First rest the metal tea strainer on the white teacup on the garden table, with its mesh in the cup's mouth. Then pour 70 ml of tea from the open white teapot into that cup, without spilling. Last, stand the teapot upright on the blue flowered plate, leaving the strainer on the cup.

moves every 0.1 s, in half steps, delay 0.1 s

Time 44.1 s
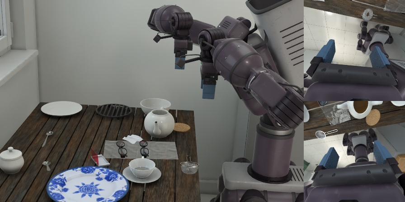C520 R532635716500600501508499600094e513603799 L547631620500600500508500600094e598620558

hold
R502492500500500502500 L502492500
R506472499e516476500 L506476499500500502500e498492498
R508452499500500504500e532456503 L508458499500500504500e500476498
R508442499e543446506 L508444501500500504500e502456500
R504448500e541454506 L504446502e504446500
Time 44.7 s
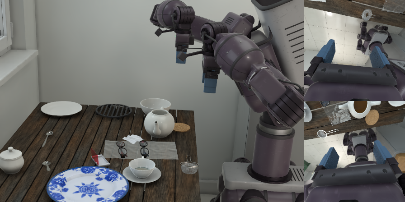C520 R534625715497600501508499600094e518595799 L549622620497600500508500600094e598615558

R494460501e537462506 L494456501e506444501
R494466501500500498500e535466506 L492464501e508446501
R498470500500500498500e533470507 L496470500500502498500e510444501
R496484500500500498500e527484505 L494482501e510454501
R492504501500500496500e510506503 L492500501500500496500e500482500
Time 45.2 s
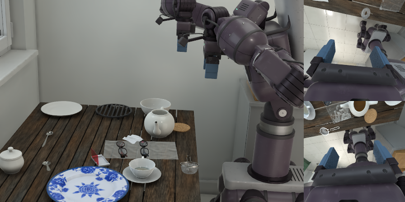C520 R533617715499600501508499600094e528586800 L548613620499600500508501600094e600601558

hold
hold
hold
R504494500
hold
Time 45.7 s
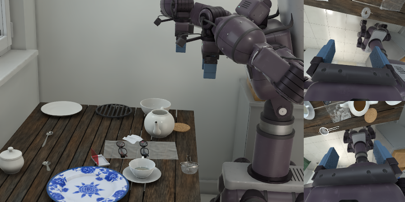C520 R532617716500600501507499600094e527587800 L547614620500600500508500600094e600601558

L496504500
L496506500502502500500
L496508500502504500500
L494514501500504500500
L490520499500506500500e494516499
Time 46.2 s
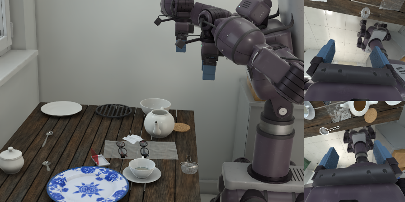C520 R532618715500600501508499600094e527587800 L546617620500600500511500599094e600601558

L488524499502508500500e492522499
L486530501502510500500e492520499
L484534504500512500500e490518499
Re496506498 L482538504502514500500e490522501
Re502502500 L480544504502514500500e490526501
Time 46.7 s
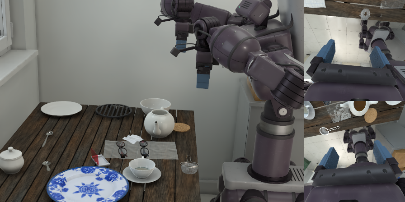C520 R532618716500600501508499600094e527588800 L542625620501600501520499598094e597607558

L483546506502516502500e492522501
L485550510502518502500e486528503
L481556512502520500500e482534504
L479558514500522500500e480530504
L484558518500524500500e478530504
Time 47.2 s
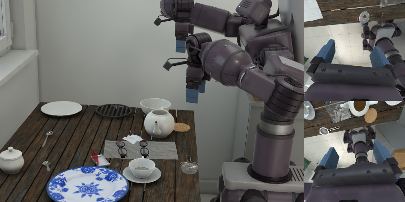C520 R531618715501600501508499600094e527588800 L537639623502600502537497593094e593614559

L486558522502526500500e480530504
L486564524502528500500e479532506
L487566526502530502500
L489564529500532502500
L493560533500532502500e473528511
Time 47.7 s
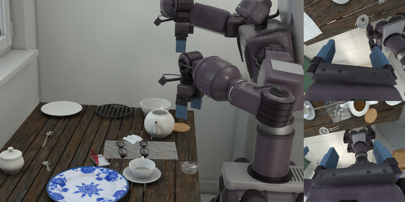C520 R532618715500600501508499600094e527588800 L533656629502600502560497580094e587622561

L496560535502534500500e473526511
L500560534502534500500e473526513
L500560536500536502500e471524513
L504556538500536502500e471522513
L506552538500536502500e471520513
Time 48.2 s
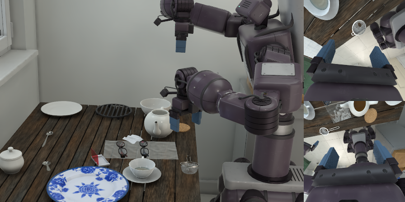C520 R532618716500600501508499600094e527588800 L533673638503600501583497556094e579629565

L508550535500534502500e473518513
L510546535500534502500e473516515
L512542533500534502500e473514515
L511540531500532502500e473512515
L513538529500530502500e477512512
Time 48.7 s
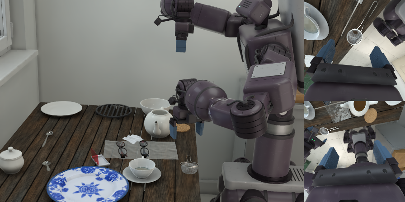C520 R532618716500600501508499600094e527588800 L536685647501600500596498527094e571634569

L513532527502528502500e479508512
L515528525500528502500e479506512
L512524521500524502500e481506512
L512522517500522500500e485506510
R500500500 L512518515500518500500e487504509
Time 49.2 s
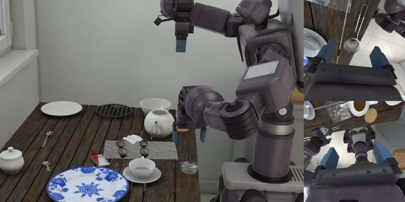C520 R532618716500600501508499600094e527588800 L539693653501600500600499503094e566636572

L507514511500514502500e489502507
L507512509500512500500e490502505
L505508506500508500500e492502505
L502504504500504500500
L502502502500502500500
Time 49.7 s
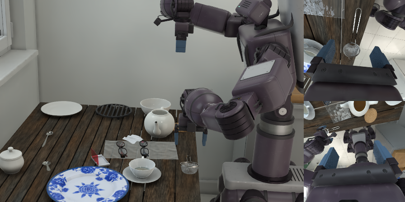C520 R532618716500600501508499600094e527588800 L541696655500600500600500494094e563636573

L500500500
hold
hold
L501514506500500500487
L501530512500500500463
L500548520500498500500
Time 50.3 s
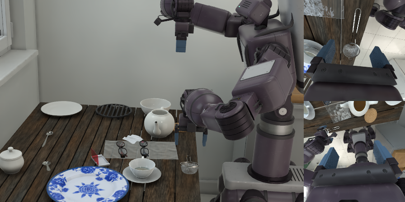C520 R532618716500600501508499600094e527588800 L541698656500600500600500493093e563639575

L498556522500498500460
L500554520500498500473
L499546514
L501540508
L501534506
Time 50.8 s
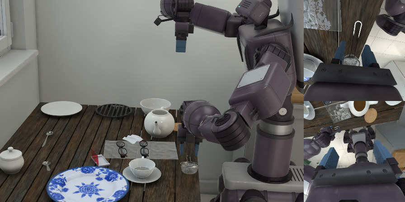C520 R532618715500600501508499600094e527588800 L541712661500600500600500494044e563650580

L500530502
L500526502
L500516500
hold
hold
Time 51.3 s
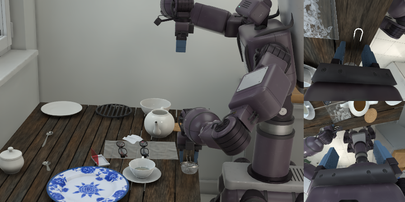C520 R532618716500600501508499600094e527588800 L541718661500600500600500494044e564653581

hold
L500500500500500500494
hold
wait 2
L500500500500500500494
hold
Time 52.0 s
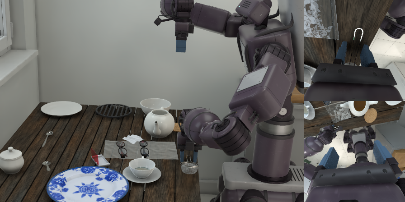C520 R532618716500600501508499600094e527588800 L541718661500600500600500494032e564653581

L500500500500500500494
hold
L500500500500500500494
hold
L500500500500500500494
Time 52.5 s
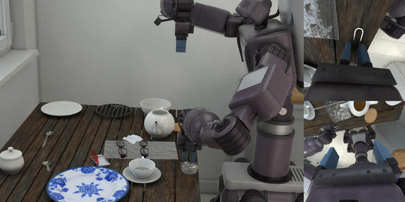C520 R532618716500600501508499600094e527588800 L541718661500600500600500494020e564653581

hold
L500500500500500500494
hold
L500490500
L500470500
L498446498500502500500
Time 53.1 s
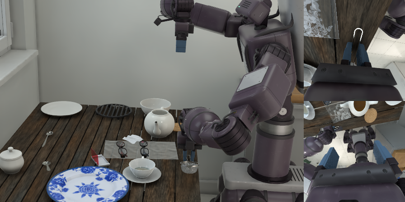C520 R532618715500600501508499600094e527588800 L541715661500600500600500494017e563651580

L498424496500504500500
L493422491502514498500
L486440483504526496500
L480466478506532495500
L477484476506536495500
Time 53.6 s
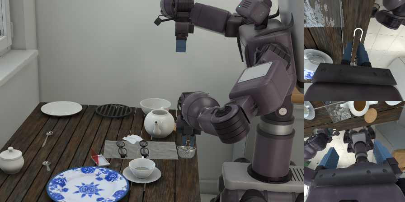C520 R532618716500600501508499600094e527588800 L538699658502600502598498478017e561639576

L477494476506536495500
L477496476504536496500
L477496474504536496500
L477494474506536497500
L477494476506536497500
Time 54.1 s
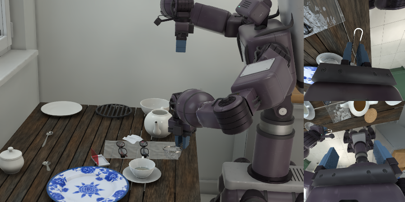C520 R532618716500600501508499600094e527588800 L532697651508600505584496446017e562631573

L477496476506536495500
L479496476504536496500
L477496474504534496500
L477494474506536495500
L479494476506536495500
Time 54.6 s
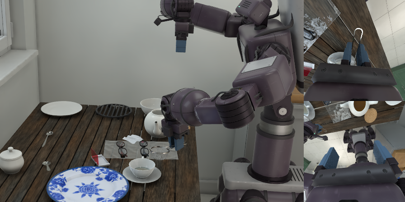C520 R532618716500600501508499600094e527588800 L526696644514599506562496422017e562626571

L479496476506536497500
L477496474504536496500
L477494474504536496500
L477494474506536495500
L479496476506534497500
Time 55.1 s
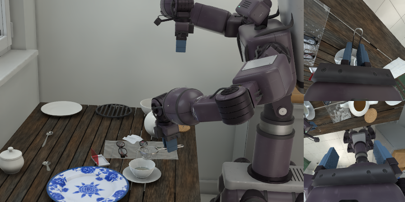C520 R532618716500600501508499600094e527588800 L520694638521598505532498405017e562623571

L480496478504532498500
L484496482504526498500
L486498485502520498500
L493498491500512498500
hold
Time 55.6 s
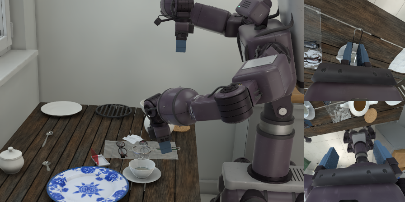C520 R532618715500600501508499600094e527588800 L516693633524597502511500401017e561623572

L500500500
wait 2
L500516496
L499532492502500500500e500508502
L501544488
L499544488
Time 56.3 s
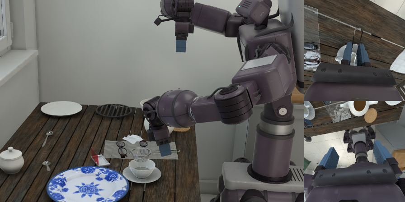C520 R532618715500600501508499600094e527588800 L516699631524597503511500401017e561624572

L501538492
L500528496
L500520498
L500516498500500502527
L500510500
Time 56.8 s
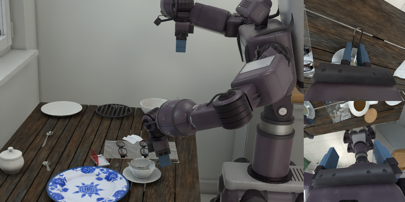C520 R532618715500600501508499600094e527588800 L516706630524597503511500401017e561628573

L500504500
hold
hold
hold
hold
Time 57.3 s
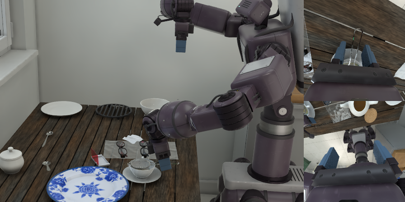C520 R532618716500600501508499600094e527588800 L516707630524597503511500401044e561629573

hold
R511492507 L500480500
R524482514 L500456502
R539468522 L501430510498496500500
R549464525 L501422524498492500506
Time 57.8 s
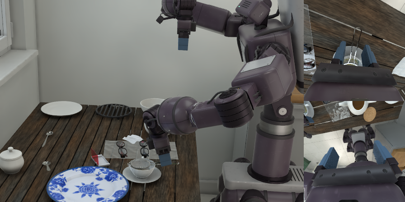C520 R537614718500600501508499600094e529585803 L516699631523597503512500401044e562624572

R549462527 L500434552496482502500
R545466525 L500454580496472502511
R536472520 L502472598494466503500
R526480513 L501482600494464505506e446530544
R513490507 L501488602495464507500e445530548
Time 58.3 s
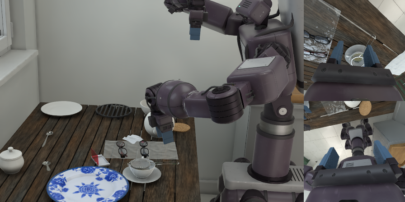C520 R547606724500600500507500600094e532579807 L516687652519598504537497407061e552627578

L501488600494462505505
L501488600494462505500
L501488600496464504505
R500500500 L503488602496464504500
L501488602495464507506
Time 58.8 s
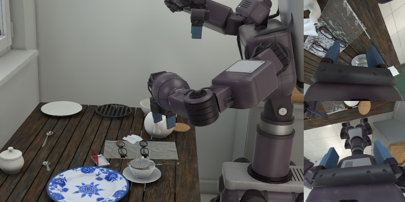C520 R548605724500600501508499600094e532579807 L516684679513599505566496425071e537636595

L501488600495464507500
L501488600494464505505
L501488600494464505500
L501488600494464505505
L503488600496464504500
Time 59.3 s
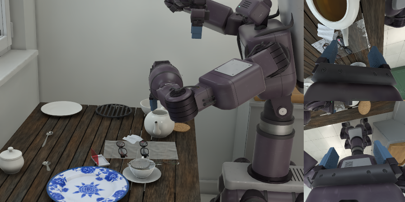C520 R548605724500600501508499600094e532579807 L516681710505600503589496454087e525642621

L503486600497464506505
L502488594495466507500
L501490584496468504500
L501492564498476502500
L500494542498484502500
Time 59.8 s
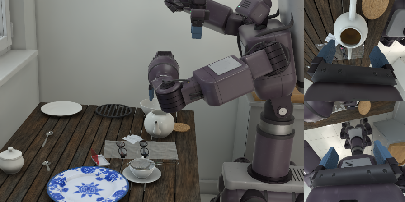C520 R548605724500600501508499600094e532579807 L516678730501600500598499479092e520643645

L500498522
hold
hold
hold
hold
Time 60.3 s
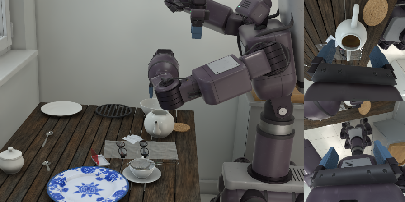C520 R548605724500600501508499600094e532579807 L516678733500600500598500482092e519643648

L501512512500500500495
L503528526
L503546544500498500494
L504556554
L505558550
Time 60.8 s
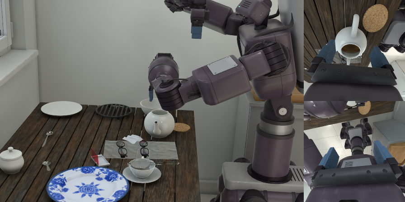C520 R548605724500600501508499600094e532579807 L516687741501600500599499483086e521647656

L504554540500500502494
L501548526
L501540514502500500494
L501536506
L500536502500500500494
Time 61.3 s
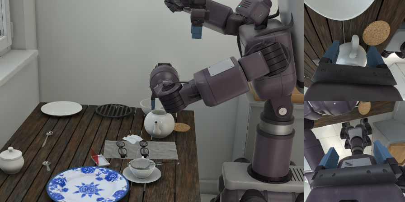C520 R548605724500600501508499600094e532579807 L517699747500600500599500483074e524652662

L500534500
L500530498500500500494
L500518498
L500506500500500500496
L500500500
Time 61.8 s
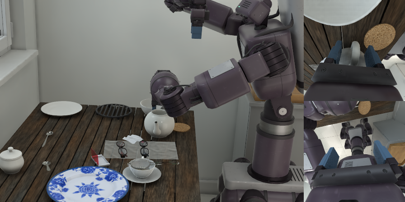C520 R548605724500600501508499600094e532579807 L516706747500600500599500483058e526655662

hold
L500500500500500500460
L500500500500500500460
L500500500500500500460
L500500500500500500470
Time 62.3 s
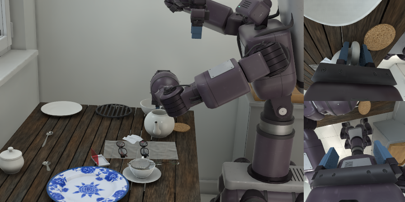C520 R548605724500600501508499600094e532579807 L516706747500600500599500483017e526655662

hold
hold
L500498498
L500492496
L497482494
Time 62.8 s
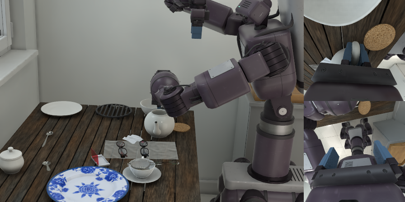C520 R548605724500600501508499600094e532579807 L516705747500600501599500483017e525655662

L497468492496500500500
L499456492492500503500
L499448492490500503500
L499456492
L497470492492500501500
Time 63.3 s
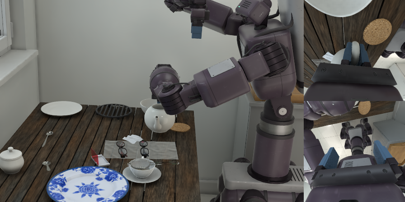C520 R548605724500600501508499600094e532579807 L516696745500600500599500483017e523651660

L500482496
L500488498
L500492498492500501500
L500494498
L502494500492502503500
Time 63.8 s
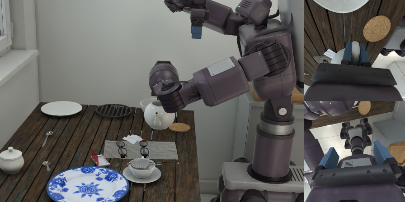C520 R548605724500600501508499600094e532579807 L516694745500600498599500484017e523650660

L502494500492500503500
L500494498492500501500
L500494498492500501500
hold
L500494498
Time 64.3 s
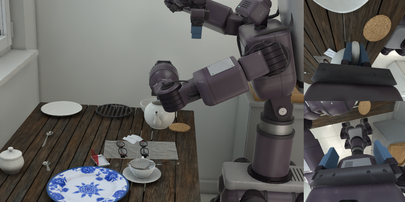C520 R548605724500600501508499600094e532579807 L516694745499600497599500483017e523650661

L499494490
L496492480496500500500
L492490465
L491490451498502500500
L487488435500502500500
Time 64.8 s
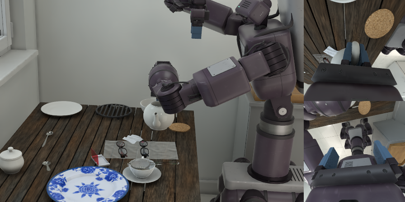C520 R548605724500600501508499600094e532579807 L515694738500600498598500483017e522650653

L486486425500500498500e501492415
L483486417500500498500e505488411
L483486415502502498500e508488409
L481484416500502500500e512486408
L483486415500502500500e515482412
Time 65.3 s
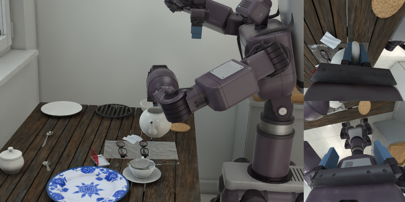C520 R548605724500600501508499600094e532579807 L510691716502600506598499481017e525649629

L483486417500500498500e519480414
L483486419502500498500e523480417
L484486423502500500500e524478423
L486488425500500500500e526478427
L487490431500500498500e525478435
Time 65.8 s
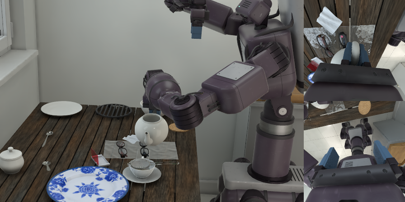C520 R548605724500600501508499600094e532579807 L507689695503599513598499481017e533645608

L487490439500500498500e524482445
L489490451500500500500e521482455
L492490463e515482466
L495492476496500500500e508486479
L499494488e503492488
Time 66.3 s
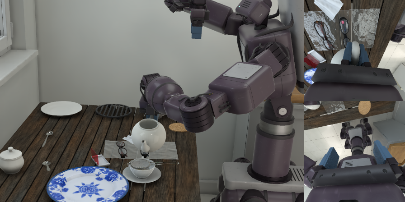C520 R548605724500600501508499600094e532579807 L504688683505598518598499480017e538642597

L497494494e499494494
Le498494498
hold
hold
hold
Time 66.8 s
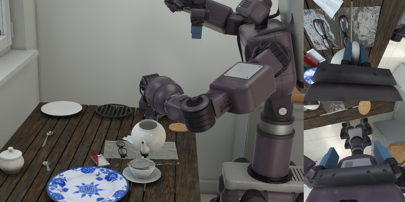C520 R548605724500600501508499600094e532579807 L504688683505598518598499480017e539641597

hold
hold
hold
hold
hold
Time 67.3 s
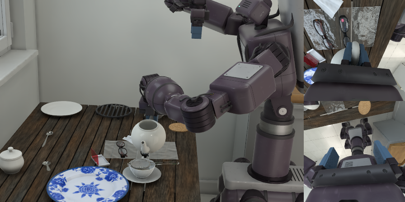C520 R548605724500600501508499600094e532579807 L504688683505598518598499480017e539641597

hold
hold
hold
hold
hold
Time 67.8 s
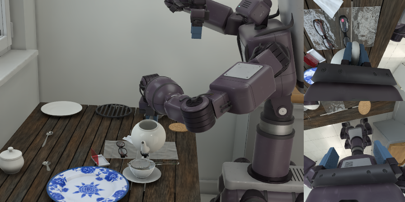C520 R548605724500600501508499600094e532579807 L504688683505598518598499480017e539641597

hold
hold
hold
hold
hold
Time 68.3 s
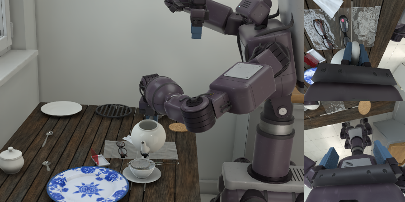C520 R548605724500600501508499600094e532579807 L504688683505598518598499480017e539641597

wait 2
L500492500496500500500
L500490500498500500500
L500486500502500500500
L500484498504500500500
L500482498504500500500
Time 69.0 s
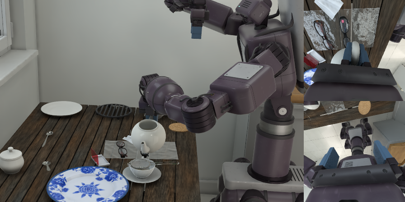C520 R548605724500600501508499600094e532579807 L504687683506597522598499480017e540642596

L500482500506498499500e506494485
L500480498510498499500e510494483
L500478498512500497500e510494483
L498476498510500499500e510494485
L498480496508500499500e509494487
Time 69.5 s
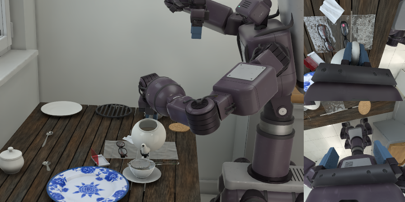C520 R548605724500600501508499600094e532579807 L504683683508593536598499481017e543642592

L498482496506500499500e507494487
L498484496504500498500e505494489
L500486498e503494492
L500486498500500500500e501494494
Le501494494
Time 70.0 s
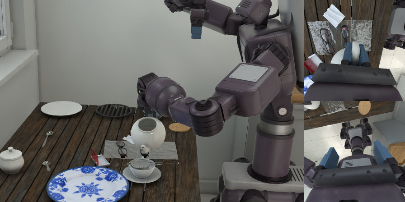C520 R548605724500600501508499600094e532579807 L504680683509590542598499481017e545642590

hold
hold
hold
hold
hold
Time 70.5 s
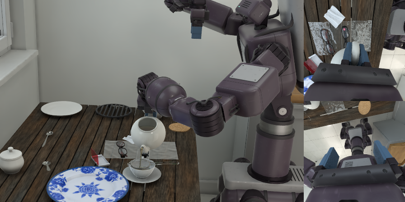C520 R548605724500600501508499600094e532579807 L503680683509590543598499481017e545642590

hold
L502494498496500500500
hold
hold
hold
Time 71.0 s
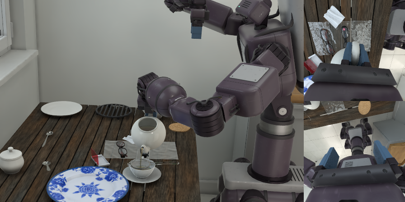C520 R548605724500600501508499600094e532579807 L504680683509590543598499481017e545642590

L500494498
hold
hold
hold
hold
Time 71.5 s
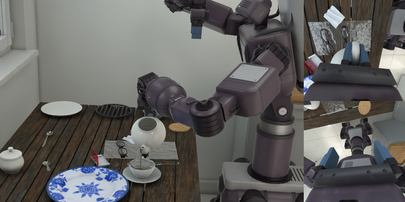C520 R548605724500600501508499600094e532579807 L504680683509590543598499481017e545642590

hold
hold
hold
hold
hold
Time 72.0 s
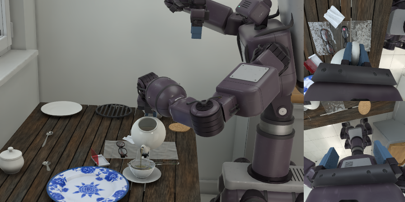C520 R548605724500600501508499600094e532579807 L503680683509590543598499481017e545642590

hold
L500490498498500500500
L500486496500500500500
L499486494500500500500
L500488496500500500500e503494492
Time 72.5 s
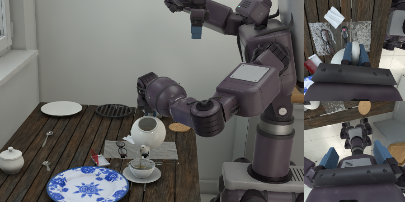C520 R548605724500600501508499600094e532579807 L503679682510589545598499481017e546641589

L500490498e500494496
Le500492496
hold
hold
hold
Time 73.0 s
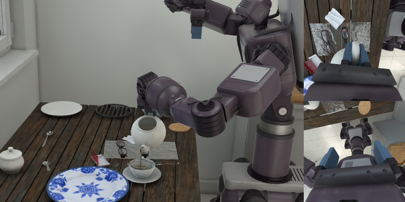C520 R548605724500600501508499600094e532579807 L503678682510588547598499481017e546641589

hold
hold
hold
hold
hold
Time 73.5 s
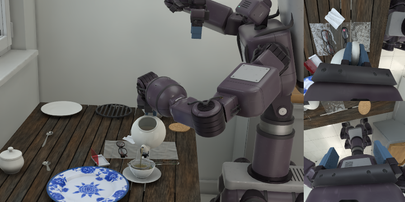C520 R548605724500600501508499600094e532579807 L503678682510588547598499481017e546641589

hold
hold
hold
hold
hold
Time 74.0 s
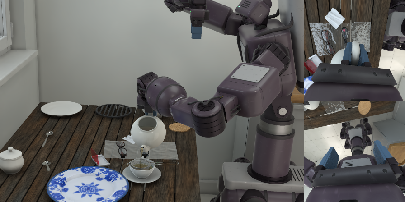C520 R548605724500600501508499600094e532579807 L503678682510588547598499481017e546641589

L500500500492500503500
L500504502488500503500
L502510504482500504500
L503516506478500504500
L503520508474500505500
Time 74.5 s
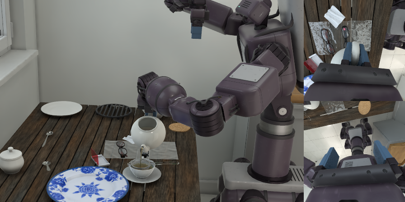C520 R548605724500600501508499600094e532579807 L504682683508592538598499481017e543641591

L501516508472500505500
L500506504473500507500
L500498502475500507500
L498490498472500505500
L493484493472500505500
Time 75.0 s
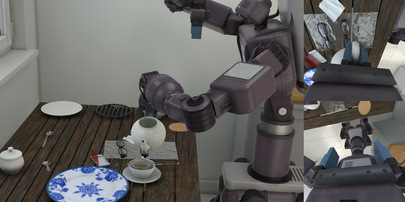C520 R548605724500600501508499600094e532579807 L504684684504598520598499482017e537640598

L482484480476502505500
L470488461480502504500
L456492444484500504500
L447496435486498503500
L440496432e508474477
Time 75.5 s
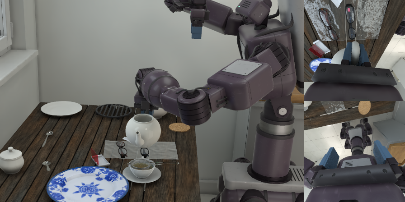C520 R548605724500600501508499600094e532579807 L496683675502600505598499481017e536635596

L440496430492500501500e508476479
L440496430492500501500e506478483
L440496432e505482487
L438496430490500503500e503484492
L440498430e500486496
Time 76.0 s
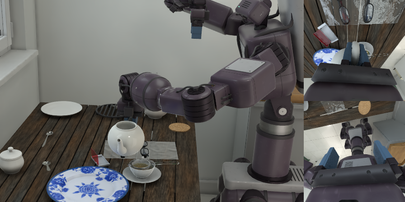C520 R548605724500600501508499600094e532579807 L480683656502600503598499481017e538631592

L440498430e498486498
L440498430492498501500e494488503
L440496430490498503500e493490507
L440498432e489492511
L443500434e486494516
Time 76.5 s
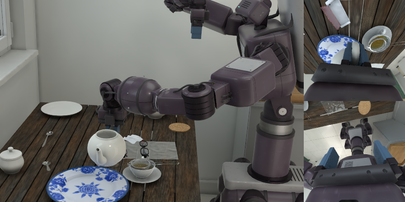C520 R548605724500600501508499600094e532579807 L464685637501600500598499481017e537629593

L447506439492498501500e484498520
L459518452e484504522
L470528467490500503500e488510519
L484538482492500503500e492516517
L493542493e496518515
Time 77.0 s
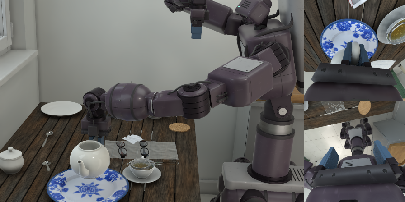C520 R548605724500600501508499600094e532579807 L453690624501600499598499481017e534632598

L500540498e497518512
L500532500e497514512
L500520500e497508508
L500510502e496504504
L500500500e498500502
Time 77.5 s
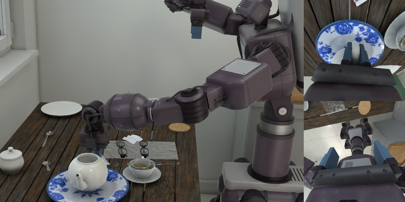C520 R548605724500600501508499600094e532579807 L453701623501600499598499482017e534636600

Le498496500
hold
L502494500
hold
L500498498
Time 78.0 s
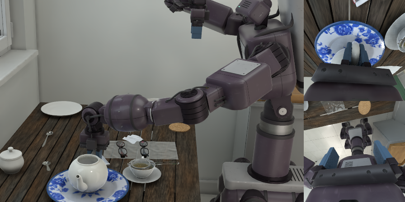C520 R547605724500600501508499600094e532579807 L453701623501600499598499482017e534636600

L500498498
L500500500
L500502500492500501500
L500502500
L500502500
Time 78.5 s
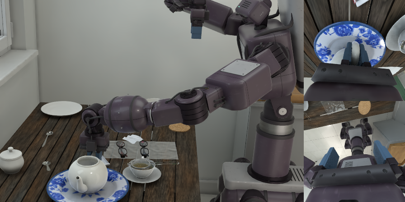C520 R548605724500600501508499600094e532579807 L453703623500600497598499482017e533637601

L502492500
hold
hold
hold
hold
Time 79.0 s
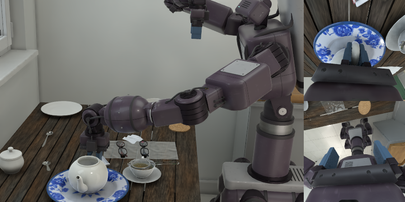C520 R548605724500600501508499600094e532579807 L453703623501600497598499482017e534637601

hold
L500500498502500500533
hold
L500500500498500500500
hold
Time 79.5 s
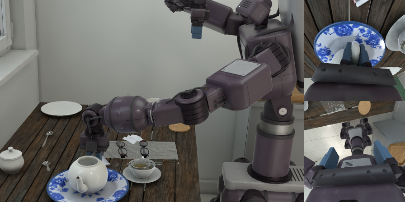C520 R548605724500600501508499600094e532579807 L453702623501600499598499482033e534637601

hold
hold
L502490500
L502474504
L501452508
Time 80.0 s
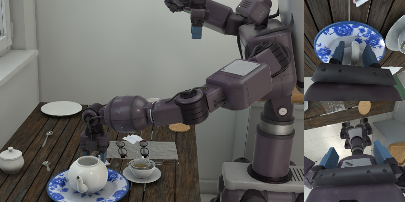C520 R548605724500600501508499600094e532579807 L453701623501600498598499482050e534636600

L501432512
L504418516500500500505
L504408518
L504410518500500500509
L504416516
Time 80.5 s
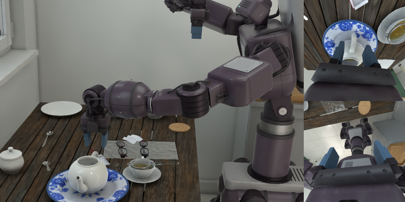C520 R548605724500600501508499600094e532579807 L454681627500600498598500482058e534627596

L503432514500502498500
L501450510
L501472506e496480500
L500488502
hold
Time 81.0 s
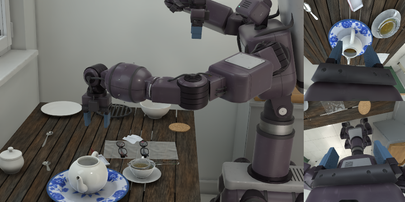C520 R548605724500600501508499600094e532579807 L454667630501600498598499481059e533621596

hold
hold
hold
hold
hold
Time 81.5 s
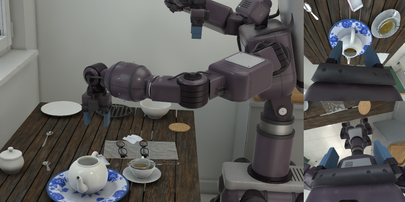C520 R548605724500600501508499600094e532579807 L454667630501600498598499481059e533621596

hold
hold
hold
hold
hold
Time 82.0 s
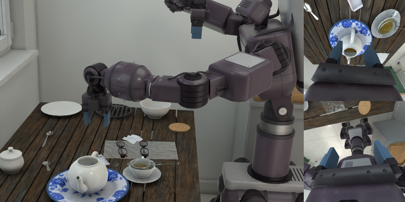C520 R548605724500600501508499600094e532579807 L454667630501600498598499481059e533621596

hold
hold
hold
hold
hold
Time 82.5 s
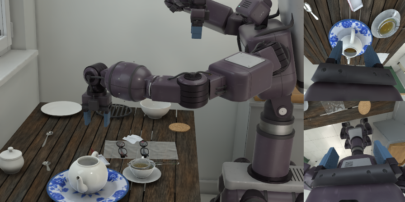C520 R548605724500600501508499600094e532579807 L454667630501600498598499481059e533621596

done
